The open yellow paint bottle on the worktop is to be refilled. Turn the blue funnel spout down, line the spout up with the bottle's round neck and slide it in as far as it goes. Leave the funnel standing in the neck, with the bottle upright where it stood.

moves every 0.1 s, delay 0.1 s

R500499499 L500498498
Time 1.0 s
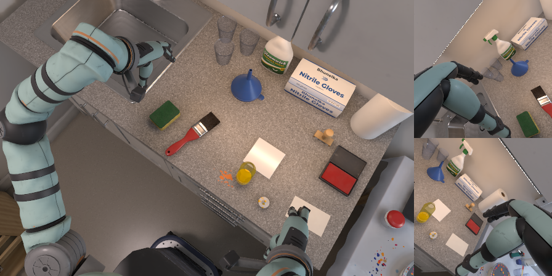C571 R537648254500600500558500581081t513490603i518589604m503590605e568631181 L475644337500600500441500419081t513510603i518411604m503411605e405647307

R500501499 L500501499
R500506499e501506501 L500506500e500505500
R501512500e501512501 L500512500e499510501
R501518501e502518502 L501518500e500516502
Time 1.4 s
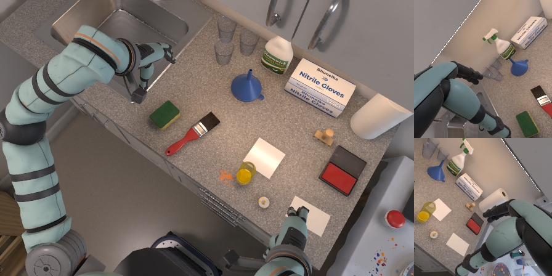C571 R537651254500600500559500581081t513490603i518589604m503590605e568632181 L475647337500600500442500419081t513510603i518411604m503411605e404648307

R501522501e503521503 L501522501e500520504
R501526500499500501500e505524504 L501526500499500500500e498523505
R500524499e505523505 L500524499e499522505
R499518498e504521505 L499518498e501521505
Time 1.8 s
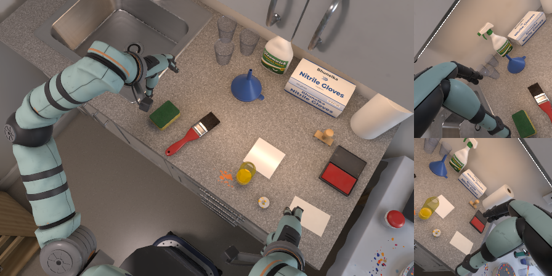C571 R538662256499600499558501581081t513490603i518589604m503590605e569642182 L475658338500600499442499419081t513510603i518411604m503411605e403657309

R499516498e504521505 L499517498e502520505
R499518498e504522506 L500518498e502520505
R500520499e504523506 L500519499500500501500e503521505
R500520499e504523506 L500519500e503522506
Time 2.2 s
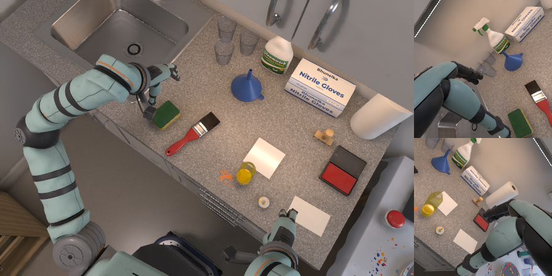C571 R538671255499600499558501581081t513490603i518589604m503590605e571651184 L475667338500600499442499419081t513510603i518411604m503411605e403666311

R500519499e504523506 L500519499e503523506
R499519499e504523506 L499519498e502523506
R499518498e504523507 L499517498e503523506
R499516498e504523507 L499516498e503522506
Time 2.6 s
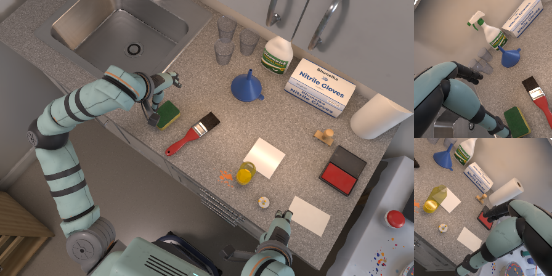C571 R538681256499600499558501581081t513490603i518589604m503590605e573661187 L476677338499600499442499419081t513510603i518411604m503411605e403676313

R499517497e504523507 L499517497e503523506
R499518497e504523506 L499517497e502523505
R499515497e502521505 L498514497e503521505
R498509497501500499500e500519505 L498508496501500499500e505519504
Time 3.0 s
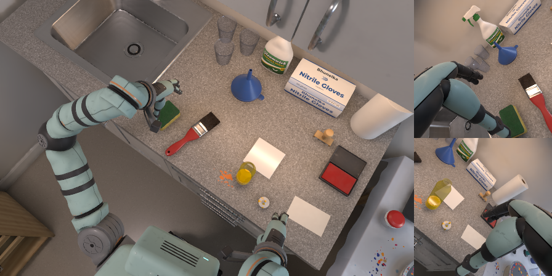C571 R538689255499600499558501581081t513490603i518589604m503590605e575671189 L475685338499600499442499419081t513510603i518411604m503411605e404686315

R497503496e499512503 L498502496e504511502
R498499496 L497498496
L498496496
hold
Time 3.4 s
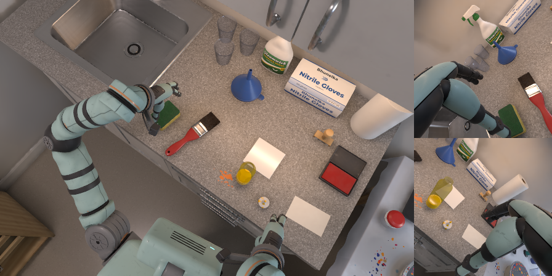C571 R537690254500600500559500581081t513490603i518589604m503590605e574676189 L474686337500600500442500419081t513510603i518411604m503411605e405691316

hold
hold
L504502504500499499500t500495501i500505501m500505500
L508503508500497498500t500490501i500510501m500511500
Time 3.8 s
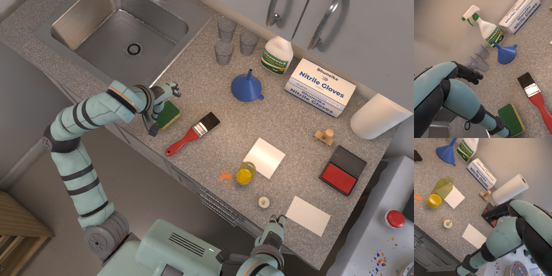C571 R537691254500600500559500581081t513490603i518589604m503590605e574676189 L475686337500600500442500419081t513510603i518411604m503411605e405691316

L513504513499495496500t500489501i500512501m500512500
L519507519498493495500t500487500i500512500m500512500
L526510526498491493500t500494500i500503500m500503500
L530511530498489492500t500491500i500505500m500503500
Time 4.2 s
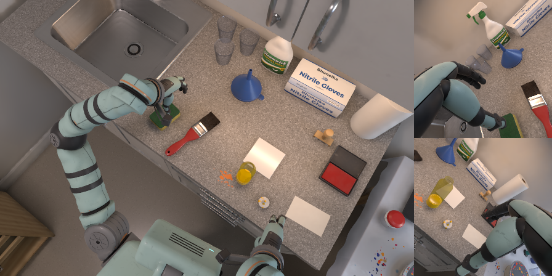C571 R537691254500600500559500581081t513490603i518589604m503590605e574676189 L482689344507600498449501414059t513497605i518425606m504424605e409692318

L531512531498489492500t500498500i500501500m500502500
L532512532499489491500t500497500i500504500m500505500
L532513532499488491500i500499500m500502500
L531513531498488491500t500487499i500508500m500504500
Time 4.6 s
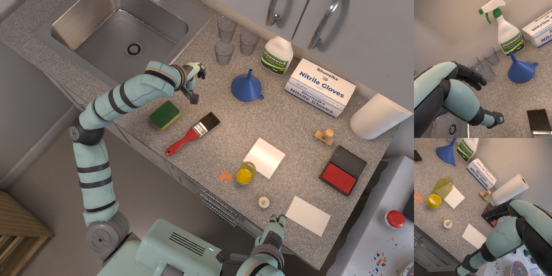C571 R537691254500600500559500581081t513490603i518589604m503590605e574676189 L497695359519598496465504406052t513492605i518428606m504427605e419695322

L532513531498488490500t500499500i500501500m500502500
L533514531499488490500t500494500i500504500m500504500
R499499499 L532515530499489491500t500505500i500499500m500501500
L532517530499489491500
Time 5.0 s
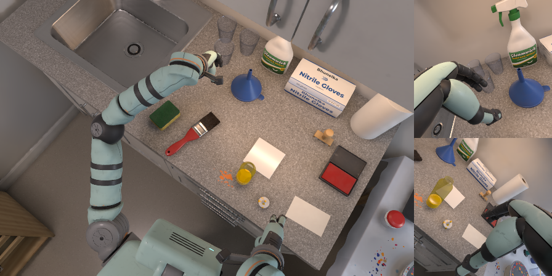C571 R537691254500600500559500581081t513490603i518589604m503590605e574676189 L511701373533594497483503402043t513487605i518431606m504431605e432698325

L532519527499488491500
L531520525499488491500
L527520519499490492500
L521520512499492494500
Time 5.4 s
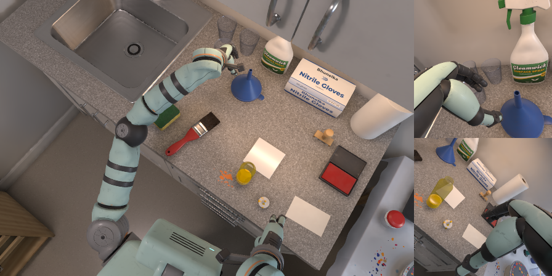C571 R537691254500600500559500581081t513490603i518589604m503590605e574676190 L526710385545589501500501400047t513491604i518431606m504430605e447703324

L513515506500494495500
L507510502500496497500
L503505499500498498500
hold
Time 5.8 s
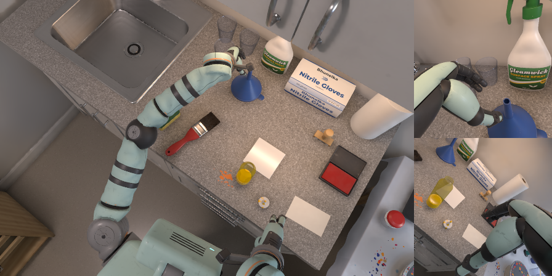C571 R537691254500600500559500581081t513490603i518589604m503590605e574676189 L532717389550587503508499400048t513491604i518431606m504430605e454706324

hold
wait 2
L498498498
L498497498
hold
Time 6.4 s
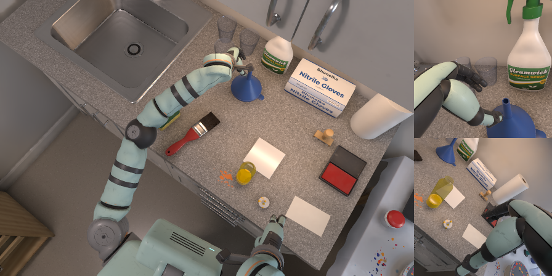C571 R537691254500600500559500581081t513490603i518589604m503590605e574676189 L532717388550586504508500400048t513491604i518431606m504430605e453707324

hold
L500501497t500498500i500501500m500502500
L501505497t500495500i500504500m500505500
L503510497m500505500
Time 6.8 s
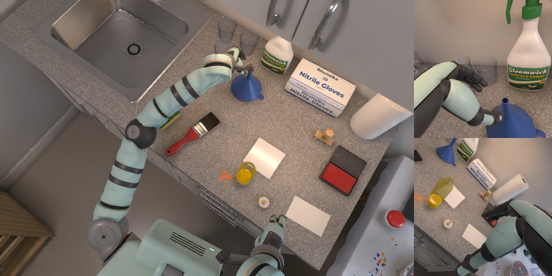C571 R537691254500600500559500581081t513490603i518589604m503590605e574676189 L532717388550586504508500400046t513490604i518431606m504431605e453707324

L506513497t500495500i500505500m500505500
L508516497t500496500i500505500m500505500
L509517497t500496500i500506500m500505500e506506499
L507514498t500496500i500506500m500505500e508505499
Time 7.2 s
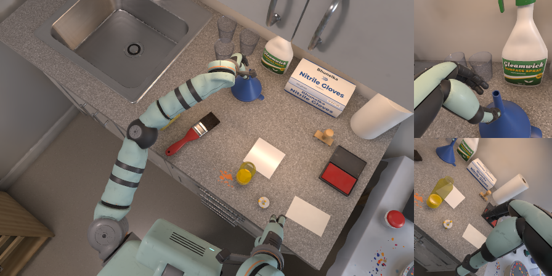C571 R537691254500600500559500581081t513490603i518589604m503590605e574676189 L535724387550586504508500400035t513485604i518437606m504438605e454710325

L505509499t500496500i500506500m500505500
L503506499t500496500i500507500m500505500
L501503499t500496500i500507500m500505500
L500501498t500496500i500507500m500505500
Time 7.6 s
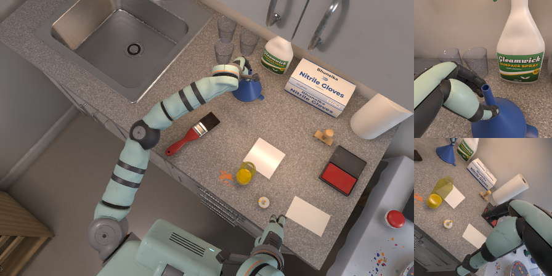C571 R537691254500600500559500581081t513490603i518589604m503590605e574676189 L538728388550586504508500400023t513480604i518445606m504444605e455711325

L499499498t500496500i500507500m500505500
Lt500495500i500507500m500505500
Li500507500m500505500
Lt499500500i500502499m500505500
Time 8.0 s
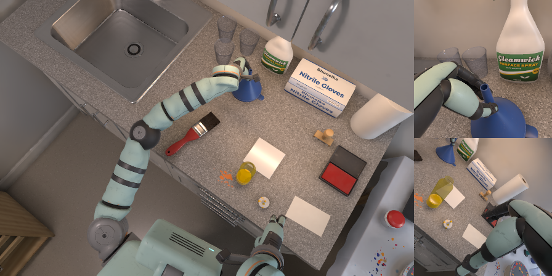C571 R537691254500600500559500581081t513490603i518589604m503590605e574676189 L538729387550586504508500400014t513477605i518451607m504450606e455712325

Li500502499m500506500
Lt500495499i500507498m500501499
Lt501486497i499509497m500501499
Lt502479494i499511496m500502498
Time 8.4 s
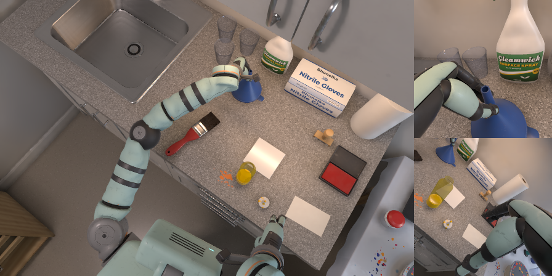C571 R537691254500600500559500581081t513490603i518589604m503590605e574676189 L538729387550586504508500400012t513479605i518455606m504453605e455712325

Lt502477493i499511496m500504498
Rt500502501i500498501m500497500 Lt502478493
R499497502502501502500t500508501i500492501m500492500 L499493499t502480493i499511495
R499496506503502504500t500511501i500489501m500488500e504505509 L498487498500500498500
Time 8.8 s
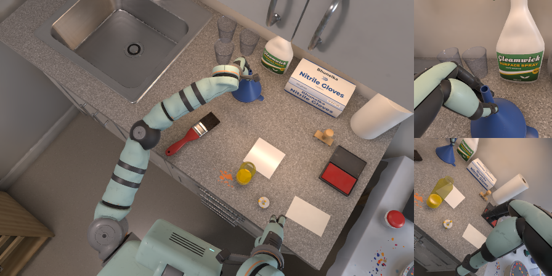C571 R537691254500600500559500581081t513491604i518588605m503588605e574676189 L538728387550586503508499400010t513477605i519456606m504454605e455712325

R499494512505504506500t500512500i500488500m500488500e506507515 L497482497498500494500
R498493517507506509500t500512500i500489500m500488500e506508516 L495478496495500490500
R497491521509507512500t500512500i500489500m500488500 L492474494493500487500
R497490523510507513500t500506500i500497500m500498500 L490473492493500485500t506479494i498508496
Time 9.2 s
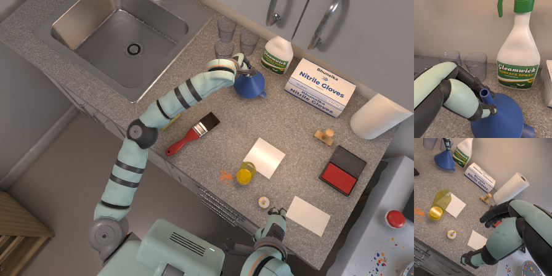C571 R536688261488599509564500577055t513505604i518573605m503573605e576678194 L537720386559581499508493401010t510478605i519458605m504454605e454710325

R498490524511508513500t501516498i500491499m500495499 L489472490492500484500
R498491524511508514500t500503500i500497500m500497500 L488473489492500484500
R497491524511508514500t500510499i500492499m500494499 L488474487492501484500
R497491525511508514500t499496500i500501500m500498500 L487475486492501484500
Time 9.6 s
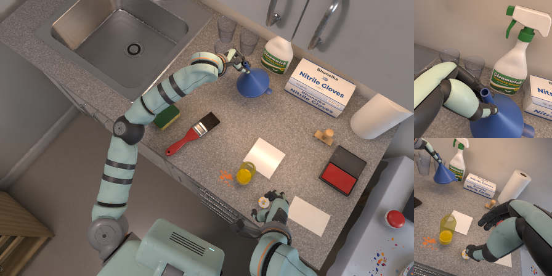C571 R535684273470591527573503569038t513516604i518565605m503567605e578681200 L533708382577563491505480402010t512478605i519458605m504454605e444708327

R497491525511508514500t500496500 L486476486492500484500
R498491524511508513500 L485478485492500483500e474502503
R498491524511508513500 L485478483492501483500
R497491524511508514500 L485478482492501484500
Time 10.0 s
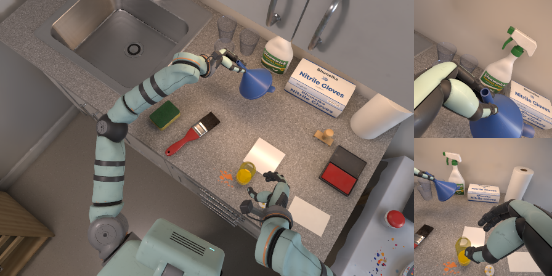C571 R533680285457578546579509560040t513513604i518566605m503566605e579685207 L528698376590541484498468405010t512478605i519458605m504454605e431709329

R497491524511508514500 L485480483492501484500
R497491524511508514500 L485480482491501484500
R497492525511508514500 L485481482491501484500t506478493
R497492525511508514500 L484481481492500484500
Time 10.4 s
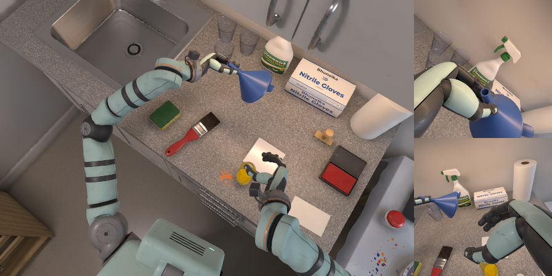C571 R532676297449559563583518552041t513512604i518566605m503566605e579688214 L521689368597515480488458410010t512478605i519458605m504454605e419710329

R497492524511509514500 L484481481492500484500
R497491524511509514500 L485482480492501484500
R496492524511508513500 L485482480493501484500
R496492524511508513500 L485483481493501484500
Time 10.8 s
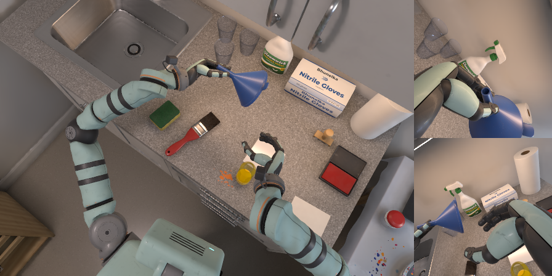C571 R531672309447536577585528545041t513512604i518566605m503566605e578692222 L515680360597488480477451416010t513479605i519458606m504454604e408712327

R497493522510507512500 L487485482493501486500
R498494518509506510500 L490488484494501488500
R499495512507505508500 L493491488496501492500
R499496507504503505500 L496493491498500495500
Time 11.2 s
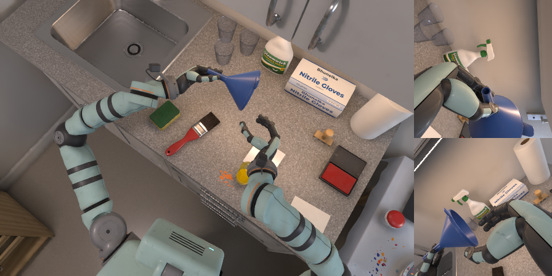C571 R529669319451516586584536541041t513512604i518566605m503566605e575695230 L509674354593467481466449421010t513478605i519457606m504454604e400713324

R500497502502502503500 L498496494499500497500
R500498499501501501500
hold
hold
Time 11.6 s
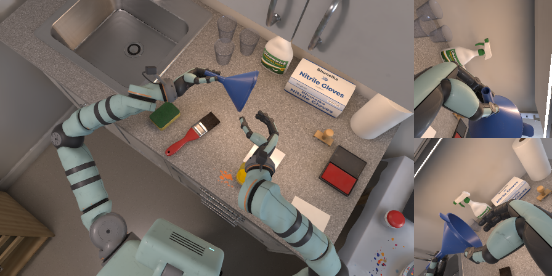C571 R529669321453512587583538540041t513512604i518566605m503566605e574696232 L508673352591463482464449422010t513478605i519457606m504454604e398713323

hold
hold
R501498497 L501497498
R501497496 L502497498
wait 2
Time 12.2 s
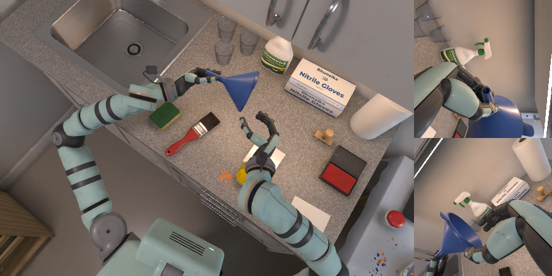C571 R529668321453512587583538540041t513512604i518566605m503566605e574695231 L508673352591464482464449422010t514478605i519457606m504454604e398713323

R500498499t500501500
R499499501501499500500t500505500i500495500m500496500
R498501505501498501500
R497503510502497502500t500505500i500495500m500496500
R494504514502496503500t500504500i500496500m500496500
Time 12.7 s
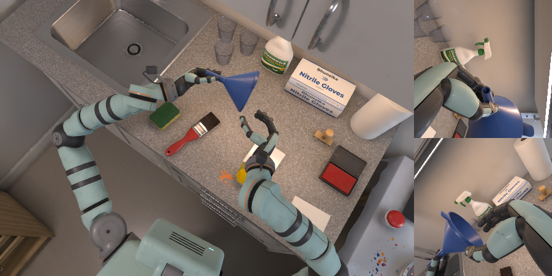C571 R529669322451511587583538541035t513515604i518563605m504563605e574696232 L508673352591464482464449422010t514478605i519457606m504454604e398713323

R492504517502496504500i500496500m500496500
R490503518503496504500t500503500i500496500m500496500
R491501514t500503500i500496500m500496500
R493500509t500503500i500496500m500496500
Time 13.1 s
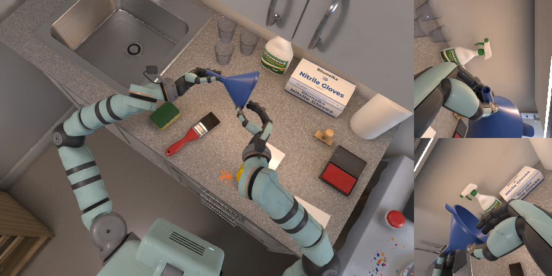C571 R525671330446506584578541547027t513519604i518558605m504559605e571701238 L508673353591464482464449422010t514478605i519457606m504454604e398713323

R495499505t499503500i500496500m500496500
R497499502t499503500i500496500m500496500
R499499500t500503500i500496500m500496500
Rt500504500i500496500m500496500
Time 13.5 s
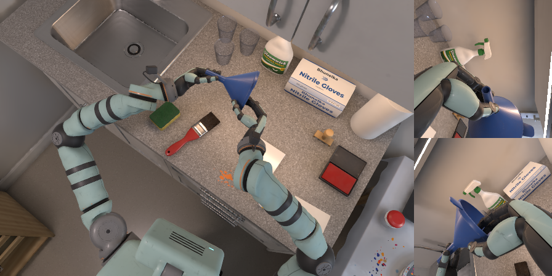C571 R523671334445505584577541548019t513522604i518553605m504554605e569701241 L508673352591464482464449422010t514478605i519457606m504454604e398713323

Rt500504500i500496500m500496500
Rt500504500i500495500m500496500
Rt500504500i500495500m500496500
Rt500504500i500495500m500496500
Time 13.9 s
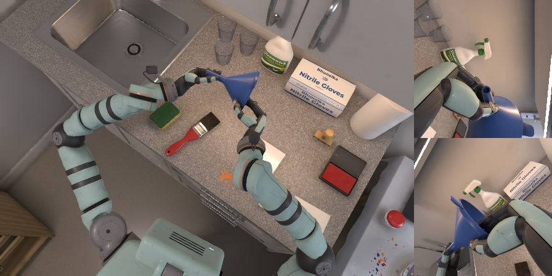C571 R523671334445505584577541548010t513526604i518549605m504549605e569701241 L508673353591464482464449422010t514478605i519457606m504454604e398713323

Rt500504500i500495500m500496500
Rt500499500i500496500m500496500
Rt500501500i500499500m500501500
Rt501507498i500497498m500499499
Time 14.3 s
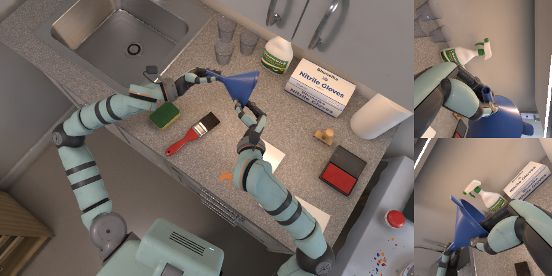C571 R523671334445505584577541548003t513529605i518543606m504545605e569701241 L508673353591464482464449422010t514478605i519457606m504454604e398713323

Rt501512496i499494496m500498498
Rt501514495i499494496m500496498
Lt503483495i498507497m500502499
R500498499t501513496i500492497m500496499 L500498499t501494499i499502499m500501500
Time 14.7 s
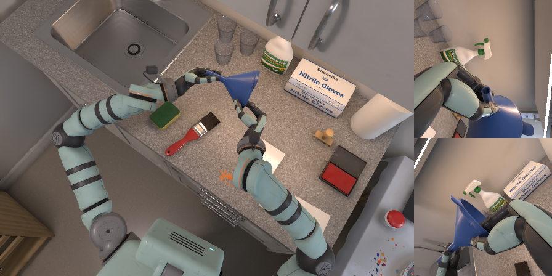C571 R523672334445505584577541548000t513531604i517542605m503545604e569701241 L508673353591464482464449422010t514478605i519457606m504454604e398713323

L499498499t500501500i500499500m500499500
R500498498m500495498 Lt500501500
L498498498t500501500i501498501m500497500
R501498497500499498500 L495498500t501501499i500496501m500497500
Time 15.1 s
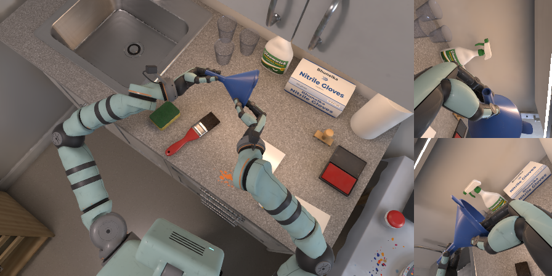C571 R523671334445505584577541548000t513531604i519542605m503545605e568701241 L508673353591464482464449422013t513481605i519457606m503453604e398713323

R503499495500498495500 L492497502t501503499i500491500m500494500
R505499492500497492500 L486496504t500507500i500483500m500489501
R506499490500497489500 L479494507t499511500i499480500m500484501
R506499487501496486500 L472493510t499512500i499481499m500483501
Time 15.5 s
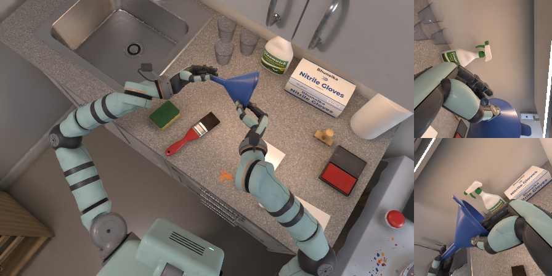C571 R524672332444509582579536550000t513531604i519542605m503544605e570701239 L504672354591464482464449422023t514484605i519450606m503447605e395713322

R506500484501495484500 L467493511t499507500i499487499
R506500483500494483500 L470494511t500502500
R506499483500494482500 L476494509t500498500i500497500
R506499484500495483500 L483495506
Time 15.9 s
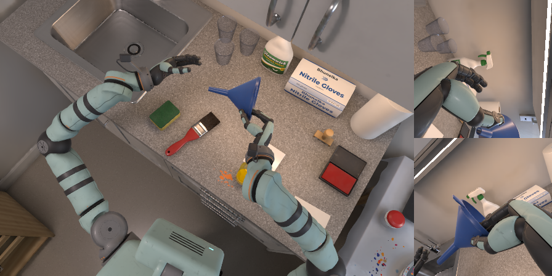C571 R526673327442523578581516556000t513531604i519542605m503544605e575699234 L491670360591463482464449422050t513494605i518431605m503431606e388713318

R505500484500495483500i498491496m501496498 L490497503
R504500483500494483500 L495497500
R503499483500494483500
R503500483500495483500
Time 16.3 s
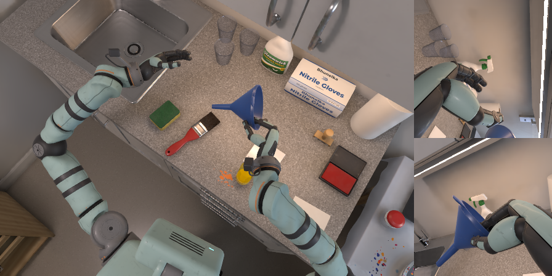C571 R528674320444538573578495563000t513531604i518542605m503544605e578698227 L486669362591464482464449422049t513492605i518430606m503430606e386713316

R504501483501495483500
R504500483501494483500
R503500483500494483500
R502501483500495483500
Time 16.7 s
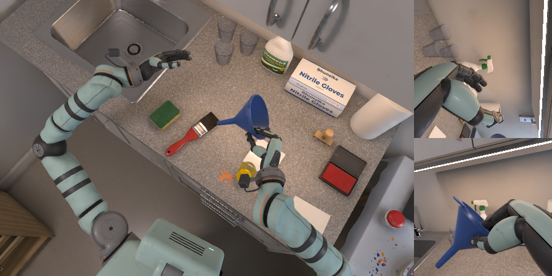C571 R530675313450552569568474568000t513531604i518542605m504544605e581696221 L486669362591464482464449422049t513492605i518430606m503430606e386713316

R503500483500495483500
R503500483500494483500
R502501483500494482500
R502502483500495482500
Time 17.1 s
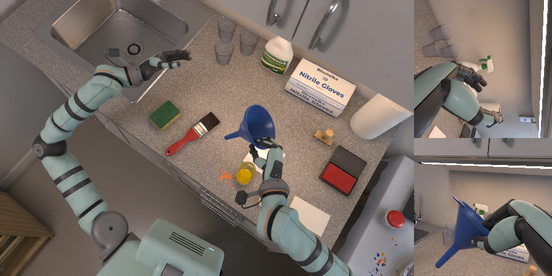C571 R531676306460564566553458574000t513531604i518542605m504544605e584695214 L486669362591464482464449422049t513492605i518430606m503430606e386713316

R502502483500495483500
R502502483500495483500
R502502483500494483500
R502503484500494483500
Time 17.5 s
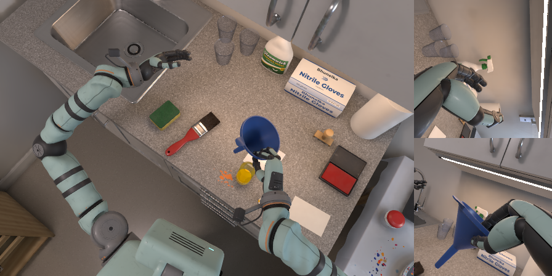C571 R533678299473573563534446577000t513531604i518542605m504544605e585694208 L486669362591464482464449422049t513492605i518430606m503430606e386713316

R502504485500495484500
R501504486500496485500
R500504488500496488500
R500503492500497491500
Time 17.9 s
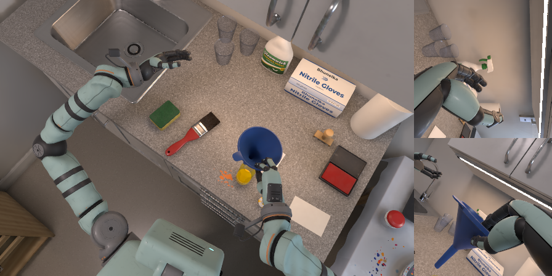C571 R534681293488578562514440579000t513531604i518542605m504544605e586693202 L486669362591464482464449422049t513492605i518430606m503430606e386713316

R501502496500498494500
R500501498
hold
hold
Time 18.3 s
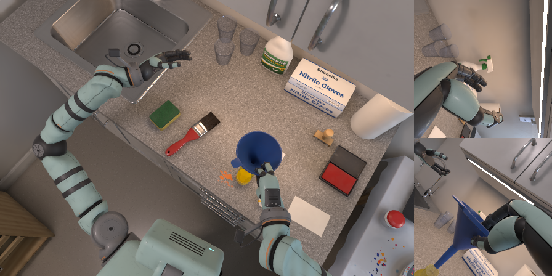C571 R534682291493579561505439579000t513531604i518542605m504544605e587694201 L486669362591464482464449422049t513492605i518430606m503430606e386713316

hold
R500501498502500499500
R499504497504500498500
R499507497504500498500
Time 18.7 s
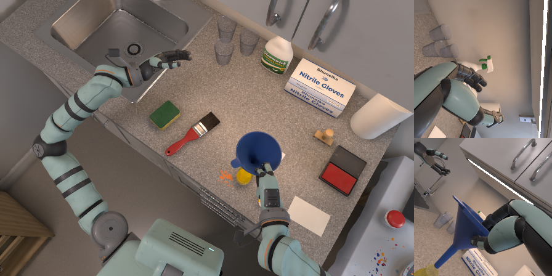C571 R534683291494578563504437578000t513531604i518542605m504544605e587694200 L486669362591464482464449422049t513492605i518430606m503430606e386713316

R499508497503500498500
R499510497502500499500
R499511498
R500513499
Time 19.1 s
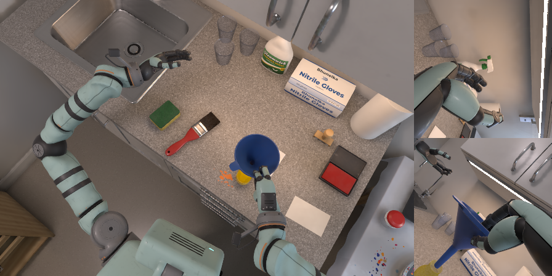C571 R534688290496575566503434575000t513531604i518542605m504544605e588696199 L486669362591464482464449422049t513492605i518430606m503430606e386713316

R500515499
R499517498
R499517498
R500514498
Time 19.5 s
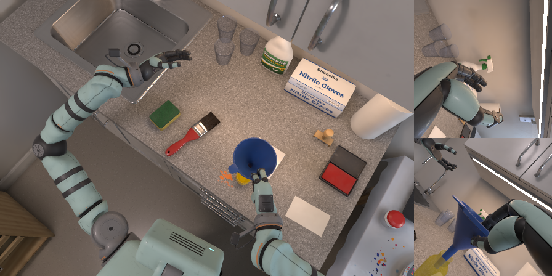C571 R533695290496575566503434575000t513531604i518542605m504544605e590699198 L486669362591464482464449422049t513492605i518430606m503430606e386713316

R500511498
R500508499
R500505499
R500502498
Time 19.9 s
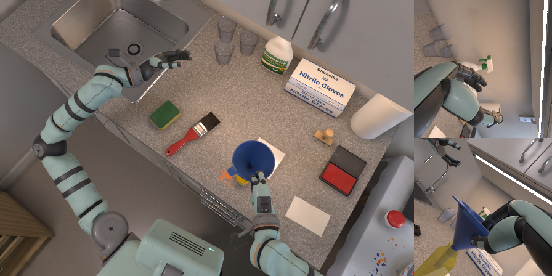C571 R533701291496575566503434575000t513531604i518542605m504544605e591701198 L486669362591464482464449422049t513492605i518430606m503430606e386713316

hold
hold
R499499499t500509497i499493497m500497498
Rt500503499i500498499m500499499
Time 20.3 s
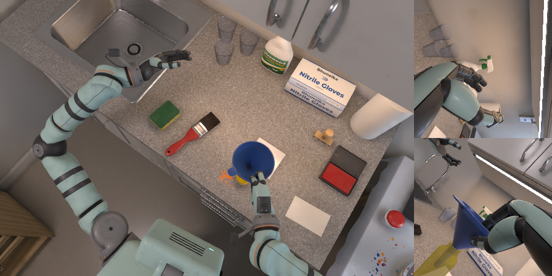C571 R533701290496575566503434575000t513531604i517542605m504544605e591701198 L486669362591464482464449422049t513492605i518430606m503430606e386713316

R500499499t500499500i500501500m500501500
Rt500499500i500501500m500501500
Rt500498500i500502500m500502500
R500498498t500498500i500502500m500503500
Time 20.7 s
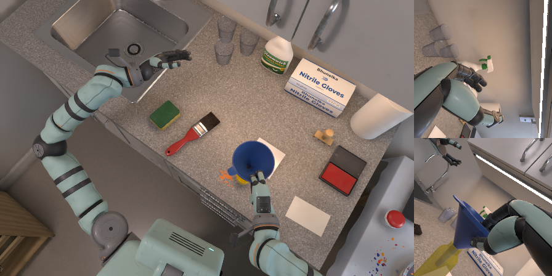C571 R533701291496575566503434575003t513529604i517544605m504546605e591701198 L486669362591464482464449422049t513492605i518430606m503430606e386713316

R500494494t500494500i500507500m500507500
R500489490t500489500i500514500m500512500
R501480484t500485500i500518500m500514500
R502472478t500483500i500520500m500515501
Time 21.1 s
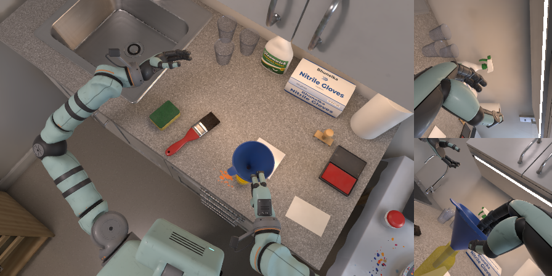C571 R533698288496575566503434575019t513522604i517553605m504554605e591701197 L486669362591464482464449422049t513492605i518430606m503430606e386713316

R502463472t500489500m500513501
R502459470
R501461473
R501467478
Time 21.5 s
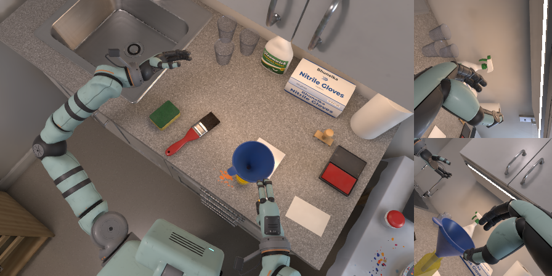C571 R534682276496575566503434575047t512509604i517569605m504569606e589696188 L486669362591464482464449422049t513492605i518430606m503430606e386713316

R501476485
R500485490
R500492495
hold
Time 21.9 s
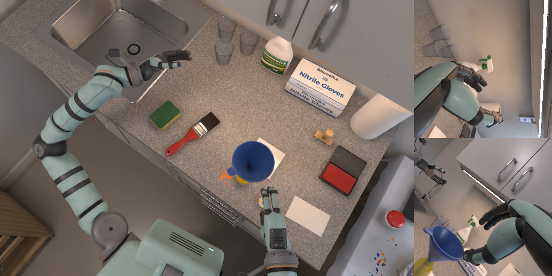C571 R534674271496575566503434575048t512509604i517570605m504570606e588694186 L486669362591464482464449422049t513492605i518430606m503430606e386713316

hold
hold
hold
hold
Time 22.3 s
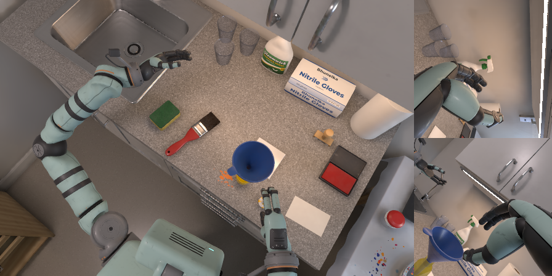C571 R535674271496575566503434575049t512509604i517570605m504570606e587693186 L486669362591464482464449422049t513492605i518430606m503430606e386713316

R500499499
hold
hold
hold
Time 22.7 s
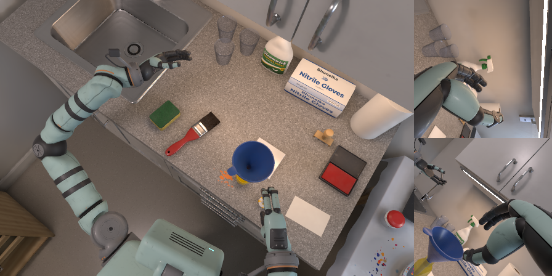C571 R535674271496575566503434575049t512509604i517570605m504570606e587693186 L486669362591464482464449422049t513492605i518430606m503430606e386713316

done
